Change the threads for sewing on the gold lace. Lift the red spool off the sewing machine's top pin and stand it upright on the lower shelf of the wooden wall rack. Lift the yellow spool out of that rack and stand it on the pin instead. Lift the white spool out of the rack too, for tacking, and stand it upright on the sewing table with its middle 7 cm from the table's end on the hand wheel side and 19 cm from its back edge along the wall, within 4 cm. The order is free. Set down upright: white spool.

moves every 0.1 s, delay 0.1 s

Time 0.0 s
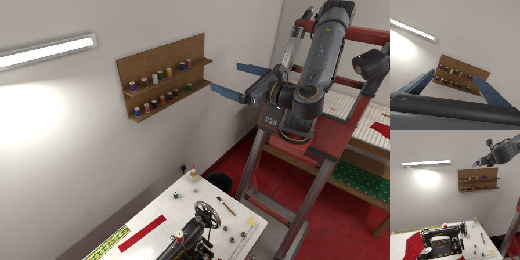C538 R525581430431507572569477569128e623542467

hold
R495502503500500499500
R488506508499500497500
R479511515498501494500
R472514522497502492490
R468517528496503491500
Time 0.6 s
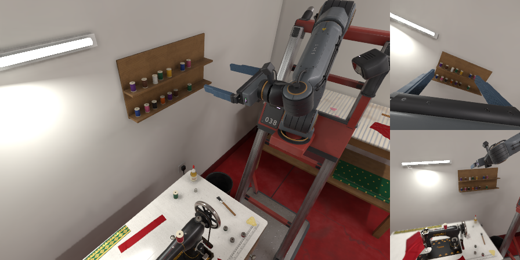C538 R517585437433514573568473568118e623542466

R467518533495504491483
R466517536494504491500
R467517537494503491484
R469516539494503492500
R470516540494503492484
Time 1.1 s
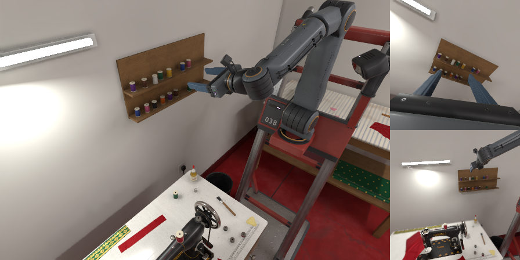C538 R499594456442532575569469566085e621542464

R471515540493503492500
R471515540492502493484
R471515540492502493500
R472515540491503493484
R471515540490503494500
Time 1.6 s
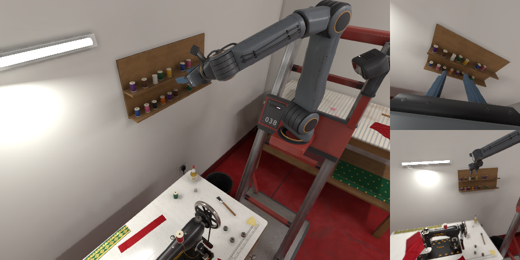C538 R484602478452550572568469567036e614542462

R471514540490503495500
R470514539489502496500
R470515539488501497500
R470515539487500499500
R469515537485499501500
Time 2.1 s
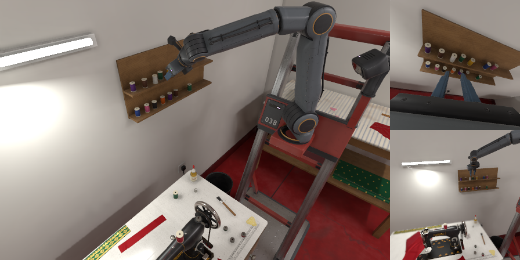C538 R468610499459568561568479570037e601544463

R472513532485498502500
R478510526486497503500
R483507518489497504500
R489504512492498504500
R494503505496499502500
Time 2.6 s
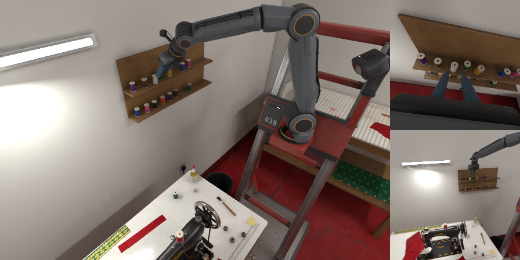C538 R457615512453577543566499575037e594546468

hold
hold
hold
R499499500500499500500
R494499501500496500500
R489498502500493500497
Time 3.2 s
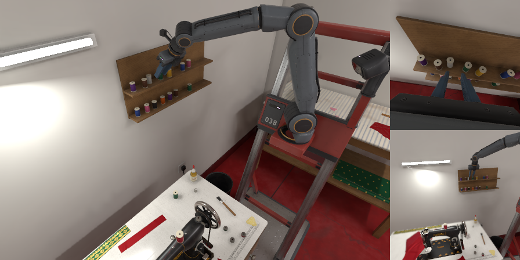C538 R456615513452577541565500576037e593546469

R482498503500490500500
R478499504500489501500
R478508507499492501500
R481516508499495500500
R485519508500498500500
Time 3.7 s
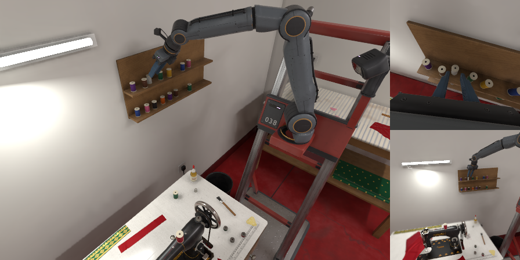C538 R446617515446578533552500585034e586549472

R488517507
R491514506
R492511505
R496506502
hold
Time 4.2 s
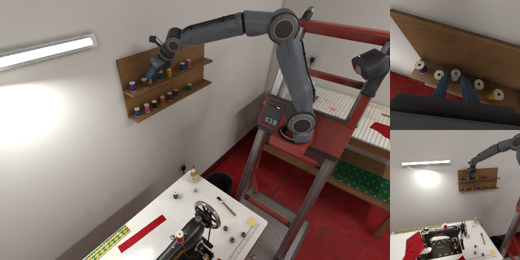C538 R440625518446578532551500586034e580551473

hold
R500499500500500500466
hold
hold
hold
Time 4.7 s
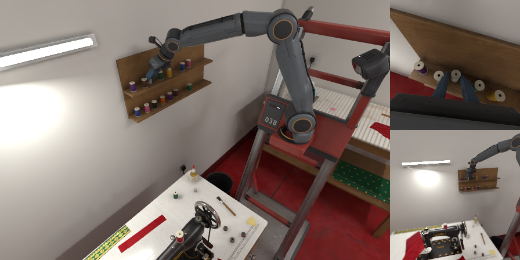C538 R440625518446578533552500586026e580551473

hold
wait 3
R508495495
R516488490
R525481485
R530481481
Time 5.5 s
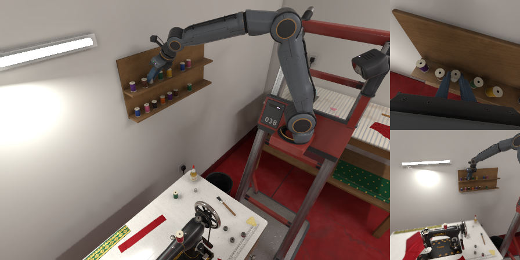C538 R445621516445577533552500586025e587548471

R534492477500503500500
R534507474500506500500
R529525473500506499500
R526536473500505499500
R523543474500505499500
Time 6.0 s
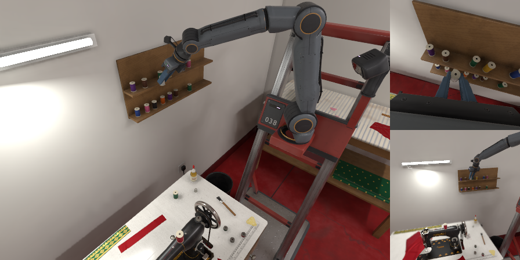C538 R462625503448577537557500582025e601544466

R523543474500504500500
R522543474500504500500
R522543474500504500500
R522543474500503499500
R522543475499503499500
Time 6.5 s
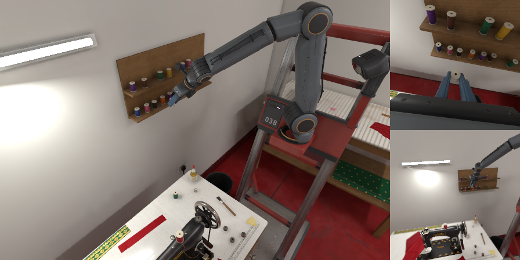C538 R473648488451577541563500577025e601544463

R522543475499504500500
R522543475499504500500
R521543475500503500500
R521544475500503499500
R521544474499503499500
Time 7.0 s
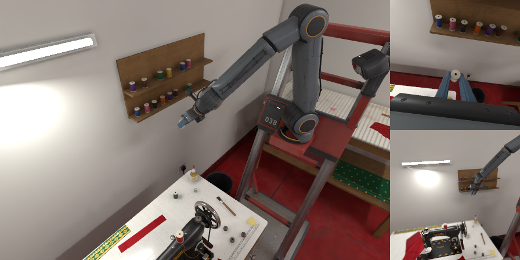C538 R485672474454577544568500573025e593546458

R521543475499503500500
R521544476499503500500
R521545476500503500500
R521544476500502500500
R521544476499502500500
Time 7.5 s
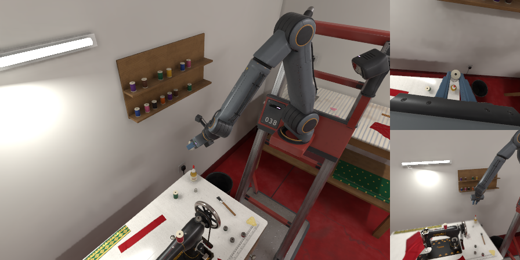C538 R496696461456577546572500569025e579553447

R521544476
R522544476500501499500
R523544477
R522545479
R521546481499500500500
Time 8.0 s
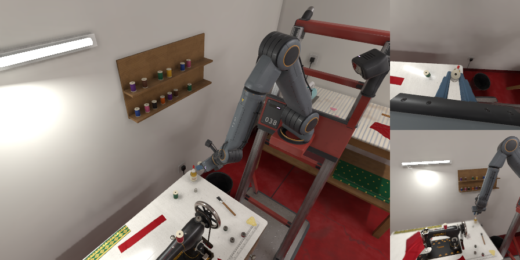C538 R508720448458577547574499568025e565566429

R519546482
R515544486499499500500
R510540490
R505531495500499500500
R502521498500499500500
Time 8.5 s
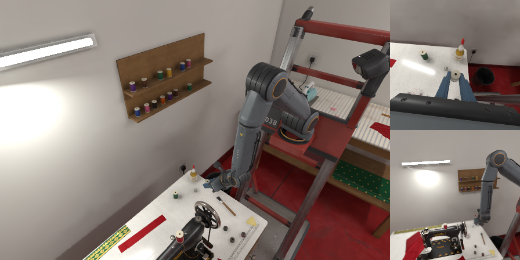C538 R516743441457578547573500568025e555585413

R501510499
hold
hold
hold
R500507500
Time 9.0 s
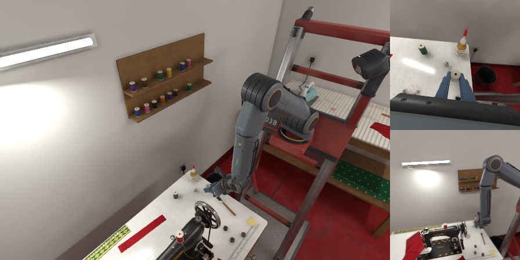C538 R517747440457578546573500569025e554587412

R500513500
R500515500
R500512500
R500510500
R500508500
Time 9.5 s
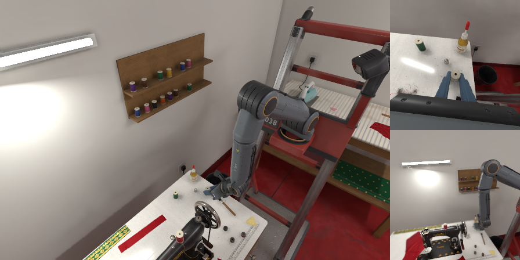C538 R517754440457577546573500568025e551593409

hold
hold
R500503500499500500525
R500501500
R500500500
hold
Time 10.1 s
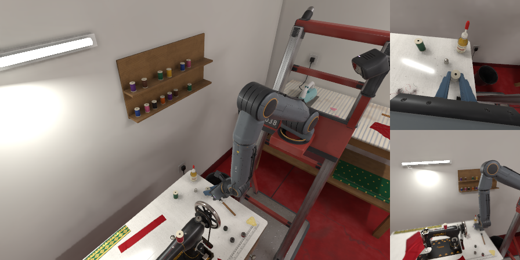C538 R517754440456577546573500568033e551593409

hold
hold
hold
hold
R501490499
R503478497
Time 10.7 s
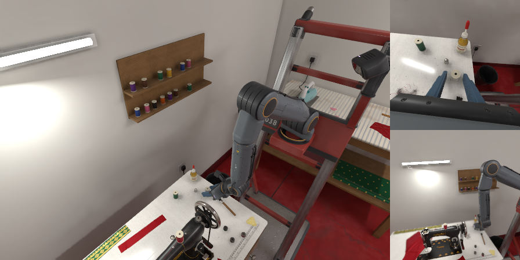C538 R517753440456577546573500568050e551593409

R504466495500499500500
R502459493501497500500
R495453490501495500500
R486452486501493501500
R480453483502491501500
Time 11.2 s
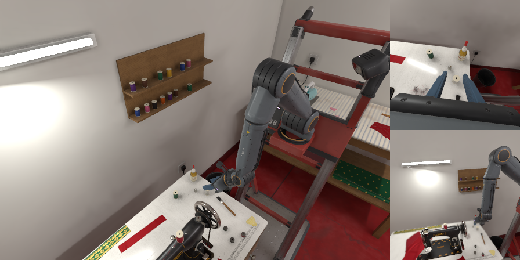C538 R515730435453577543568500574050e566572418

R476455480502490501500
R474456479501490501500
R473456479501490502500
R474457477501489502500
R475459474501487502500
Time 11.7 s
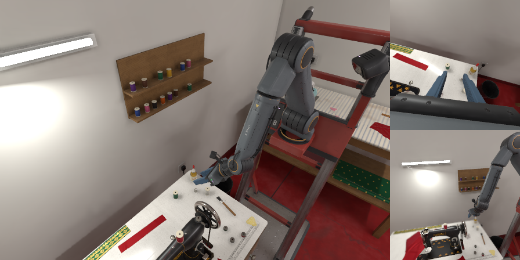C538 R502706424443575535552500585050e579558429

R476461469501486502500
R477464463501485502500
R480471456500484502500
R484478452500484501500
R487485447500483501500
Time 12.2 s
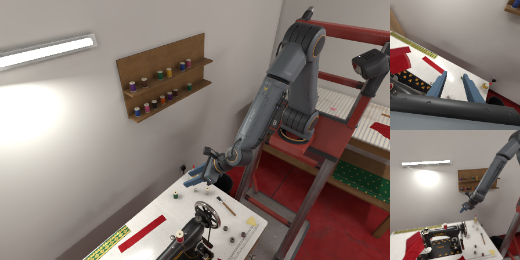C538 R490688403434572518526500597050e587554433

R490491444500483501500
R493496443499483501500
R494500443499483500500
R496504443499483500500
R497507444500483500500
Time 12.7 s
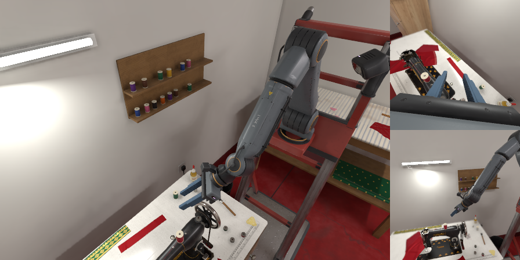C538 R486686372430572497495500600050e585557426

R499510449500484500500
R499510457499487500500
R500508468499490500500
R500506478499493500500
R500504489
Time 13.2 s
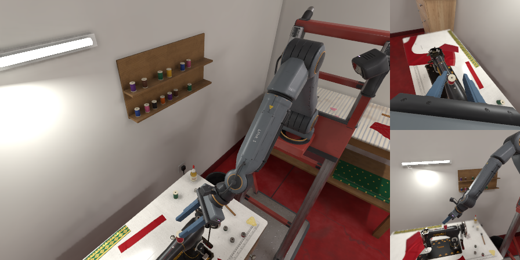C538 R486691352433572482474499597050e582562418

hold
hold
hold
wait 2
R498508500500499500496
R496517500500499500492
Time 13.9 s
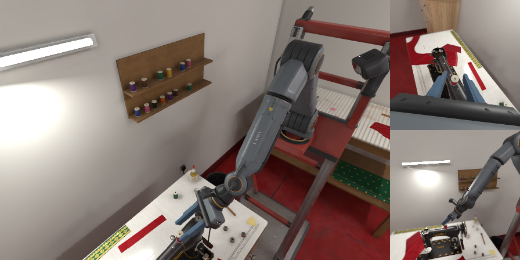C538 R486691351433572481473500596050e581563417

R495522500
R495521500500500500490
R496518499
R497515499
R499508500
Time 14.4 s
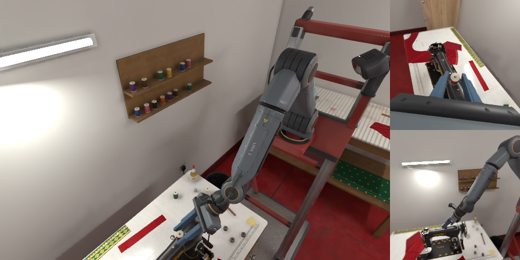C538 R484702351433572481473500596040e576569412

hold
hold
R500500500500500500460
hold
hold
hold
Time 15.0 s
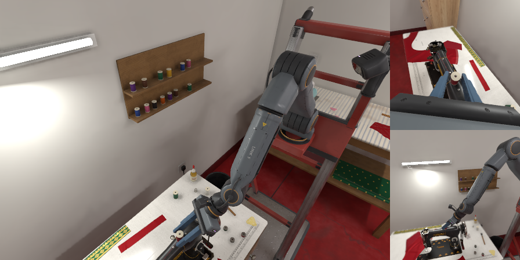C538 R483703351433572481473500596040e575569412

hold
hold
hold
hold
R500490500
R500478500
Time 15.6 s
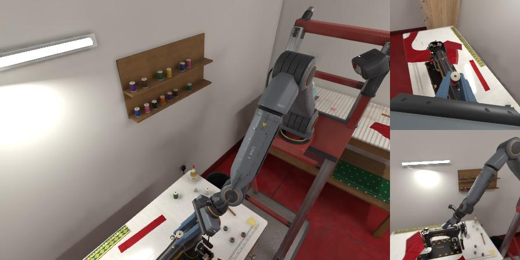C538 R483702351433572481473500596025e576568413

R501467500500501499500
R500464503500503499500
R501468519500508500500
R501476536500513500500
R501482549501514500500
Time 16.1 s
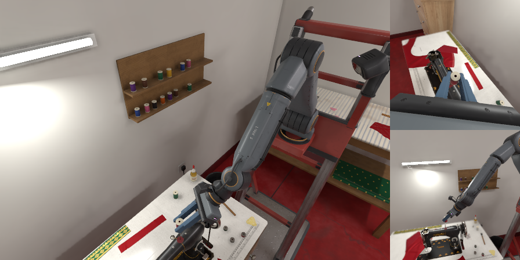C538 R484685358432572488483501599025e583559422

R501485554501513500500
R502488556501511500500
R502489556500510499500
R502490556500510499500
R503490556501510499500
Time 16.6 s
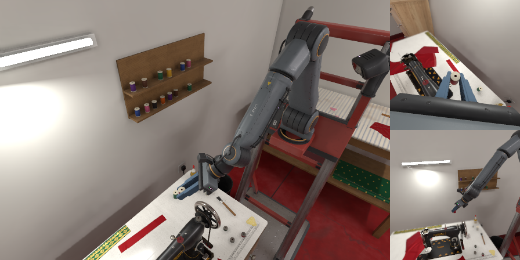C538 R485678388431573501503501600025e590552436

R503490555501510500500
R502489555501510500500
R502489555500509499500
R503490555500509499500
R504490555501509499500
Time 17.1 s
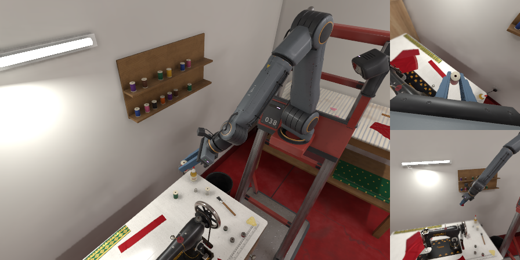C538 R486673418433574513520501598025e597546449

R503490554501510500500
R503490555501510500500
R503491555500509500500
R503490555500509500500
R503490556501509500500
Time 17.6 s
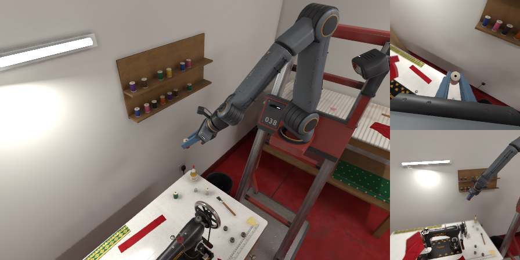C538 R488668448437574523536501593025e606544458

R503491555501509500500
R503491554501509500500
R504491554501509500500
R504491555501509500500
R503491555501509500500
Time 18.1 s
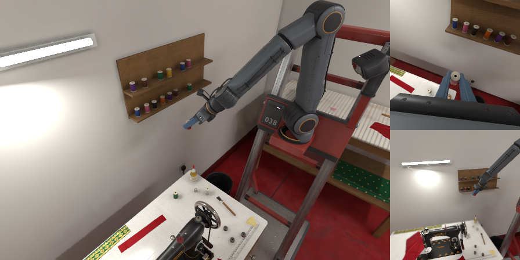C538 R490663478441574534550500587025e612543463

R503491555501509500500
R504491555501508500500
R504492555501508500500
R503492554501508501500
R503492554501508501500
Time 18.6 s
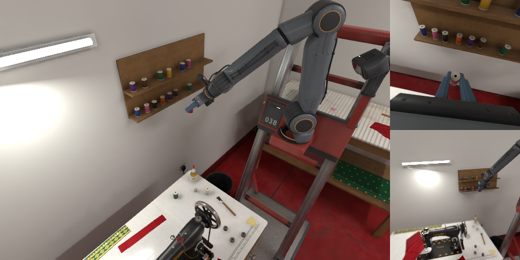C538 R492658507447573542562500578025e613543466

R503492555501508500500
R501493555501509500500
R498494555501509501500
R496495554501509501500
R492497549501508500500
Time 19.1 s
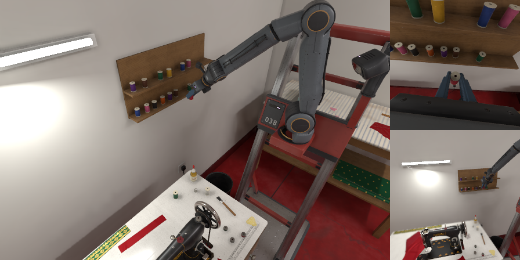C538 R492655537453573550574501568025e606543471

R489500540501508500500
R488502529501506500500
R490501519501504500500
R494500509501502501500
hold
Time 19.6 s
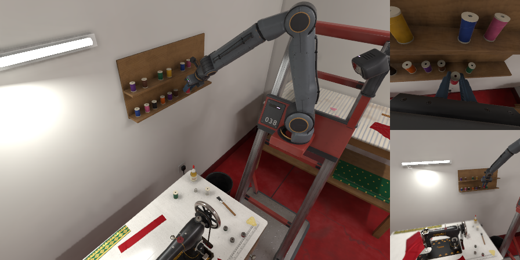C538 R487656552458572555580500560025e597546476

hold
hold
R496502506
R491505513
R488507519
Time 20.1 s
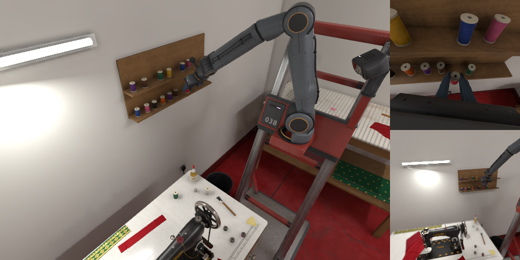C538 R485657554458572555580500560025e594547477

R488507520
R489510517
R492511511
R497510505
R499508502
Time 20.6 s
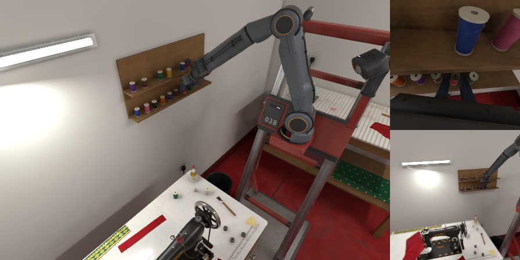C538 R481662562458572555580500560025e587550483

R500504500
hold
hold
R500501499500500499512
R500500500
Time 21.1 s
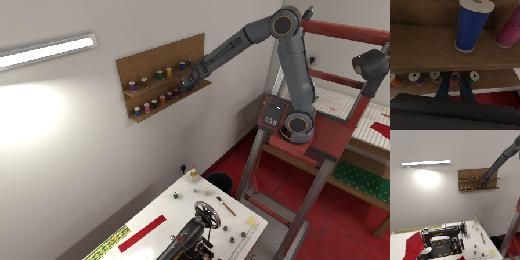C538 R480663562458572556580500560025e586550483

hold
hold
hold
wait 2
R507495491
R513490482
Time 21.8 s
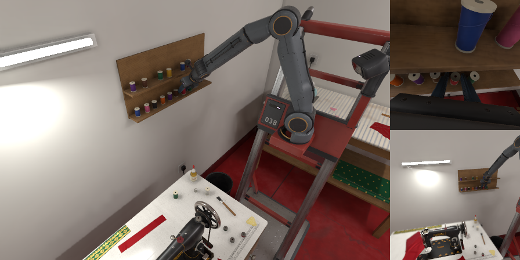C538 R481663562459572556580499560037e587549482

R517482473500498500500
R516476468499496500500
R510465466499495500500
R501458467499494500504
R494454469500493499500
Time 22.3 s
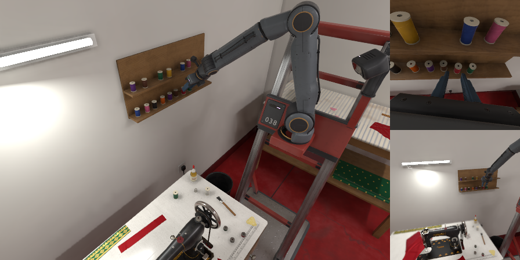C538 R487649546455572553576500565037e605544472

R491451472500493499506
R485451477499494500500
R480452482499494500500
R476457489500495500500
R475464494500496500500
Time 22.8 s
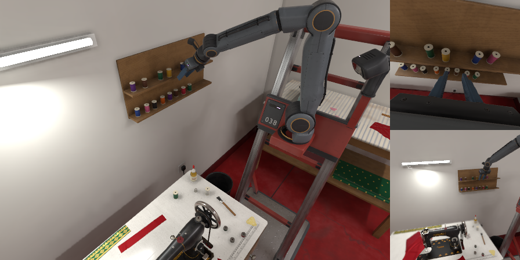C538 R480623533449572547568500573043e612543468

R478475498
R483485500500499501500
R491493501500499501500
R497497501
hold
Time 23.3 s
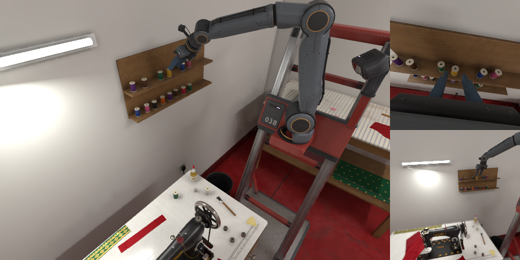C538 R472613533448572545566500575043e608543469

R500500500
R500501500
R495506504
R491512508
R488517511
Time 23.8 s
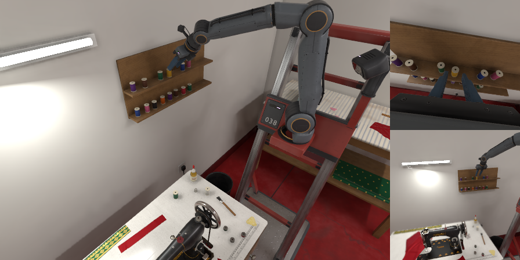C538 R469616534448572545566500575043e605544470

R487517511
R488517510
R491513508
R493509506
R494508505
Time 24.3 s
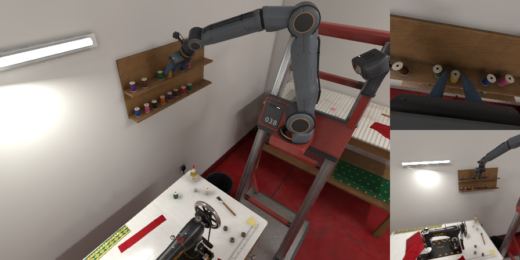C538 R464624539448572545566500575043e597545473

R496505503
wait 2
R500500500500500500460
R500500500500500500460
R500500500500500500460
hold
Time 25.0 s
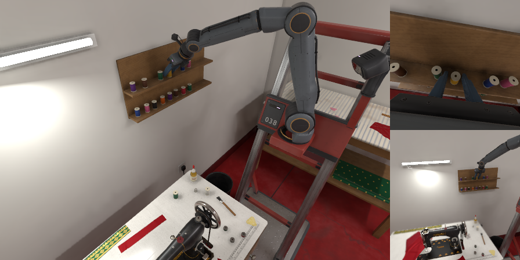C538 R463625540448572546566500575036e596546474

R500500500500500500474
hold
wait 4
R507494494
R515488487
R523480479500499500500
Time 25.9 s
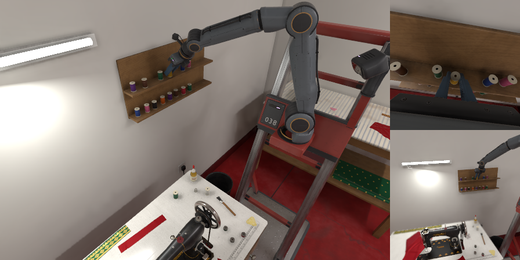C538 R466622538447572546566500576026e600545472

R526480472500497500500
R523488461500494500500
R516500451500491500500
R509511447500490499500
R506515446500491499500
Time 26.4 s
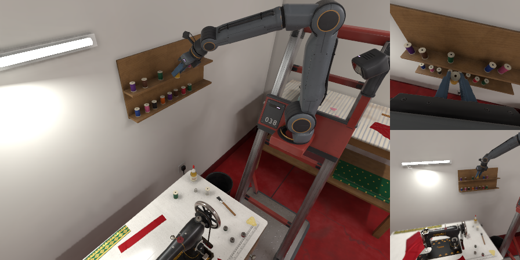C538 R476619516442571540556499583026e617542466

R503518447499492500500
R503518446499493500500
R503519446499493500500
R502520447499493499500
R502520448499492499500
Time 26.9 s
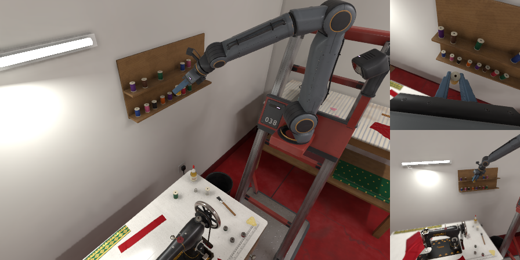C538 R478629487438571532545499589026e621542465

R502520447499492500500
R502519447499492500500
R502519447499492499500
R502520447499493499500
R502520447500492500500
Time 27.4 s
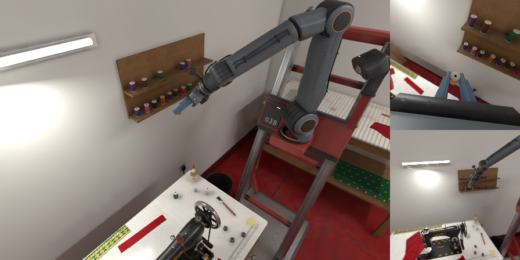C538 R479639458435572523532500595026e618542464

R502520447500492500500
R502520447499492500500
R502520447499492500500
R502520448499492500500
R502521448499492500500
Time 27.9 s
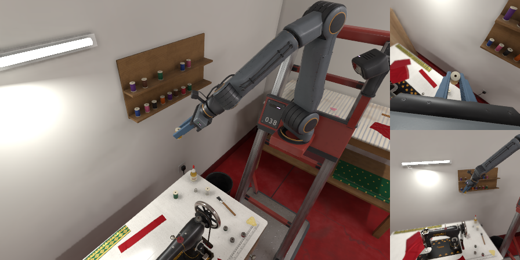C538 R480650429432572513519500598026e609543458

R502520448500492500500
R502520448500493500500
R502521448499493500500
R502521448499492500500
R502521448499492500500
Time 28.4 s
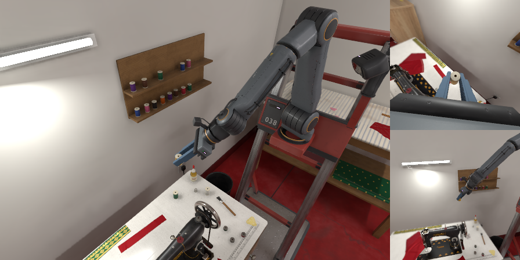C538 R481661401431572504505500600026e598546447

R502521448500492500500
R502521447500492500500
R502521448499492500500
R502522448499492500500
R503523448499491500500
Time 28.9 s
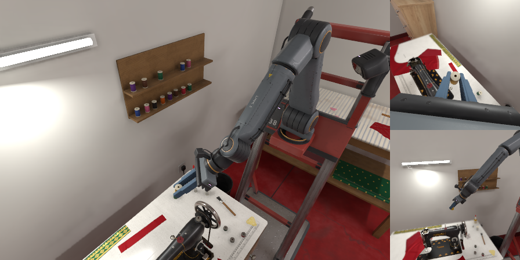C538 R482673373431572494491500600026e589553432

R503524450499491500500
R502525457500491501500
R501525465500491500500
R501522477499492500500
R501517488499493500500
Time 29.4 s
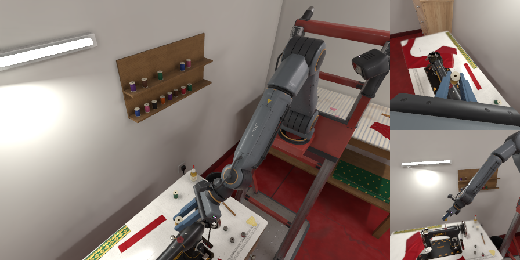C538 R483686352433572484476500597026e582561419

R501509495
R500503499
hold
hold
R501503501
R501506501
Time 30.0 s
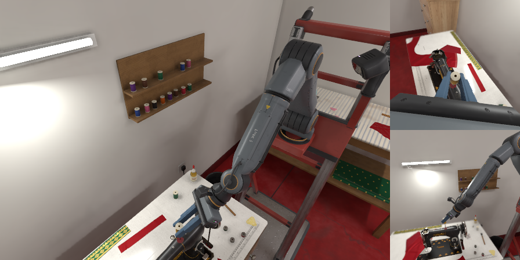C538 R484690351433572481473500596026e581562418

R501507501
R500506500
R500505500
R499505500
hold
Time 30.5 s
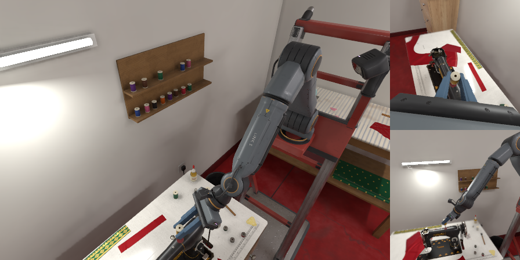C538 R484693351433572481473500596026e580564417

R500501500
hold
hold
R500509500
R500517500
R499520500
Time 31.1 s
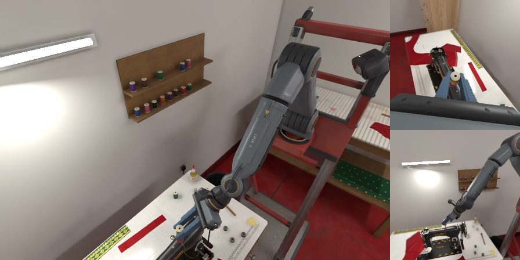C538 R484696351433572481473500596026e578566415

R500518500
R500515500
R501511500
R500505500
hold
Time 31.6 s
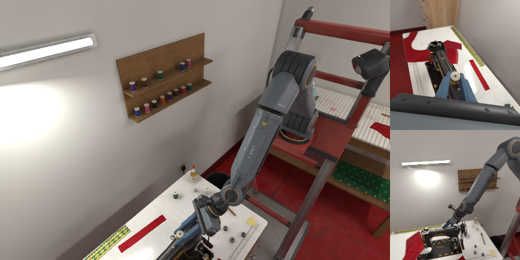C538 R484703351433572481473500596026e576569412

hold
R500503500500500500524
hold
hold
hold
hold
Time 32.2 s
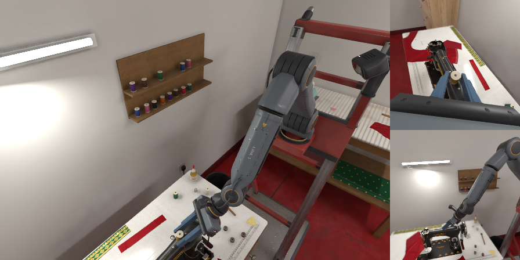C538 R484704351433572482473500596050e575569412

hold
R501495500
R502487500
R504478501
R506471502500500500503
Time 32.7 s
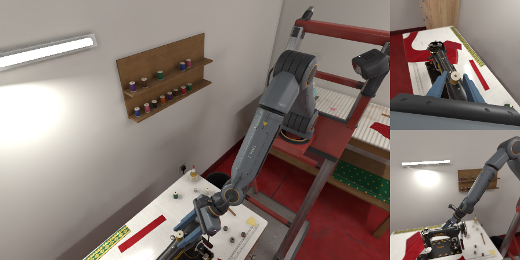C538 R484700351433572481473500596050e578566414

R509465503500500500510
R513462504
R516464505500500500517
R517469505
R513476504500500499503
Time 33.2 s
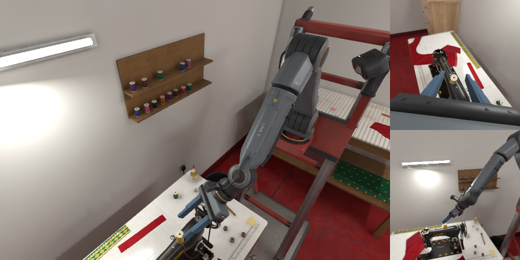C538 R491681353433572481473500596067e589556425

R510484503
R506490502
hold
R500499500
hold
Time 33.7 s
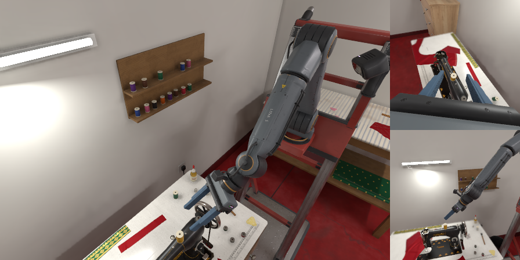C538 R495675354433572481473500596070e592553428

hold
hold
hold
hold
hold
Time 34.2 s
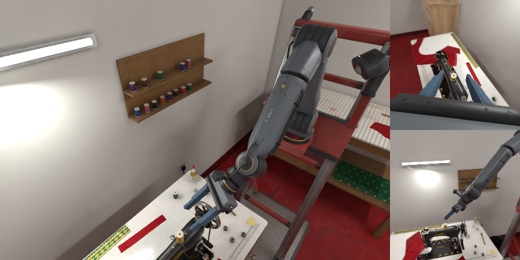C538 R495675354433572481473500596070e592553428

hold
hold
hold
hold
hold
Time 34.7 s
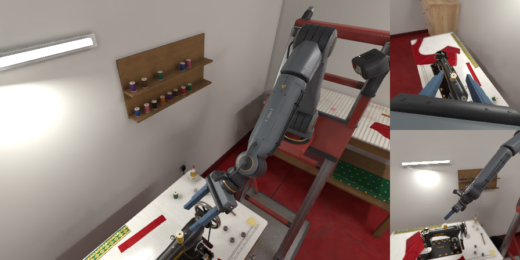C538 R495675354433572481473500596070e592553428

done
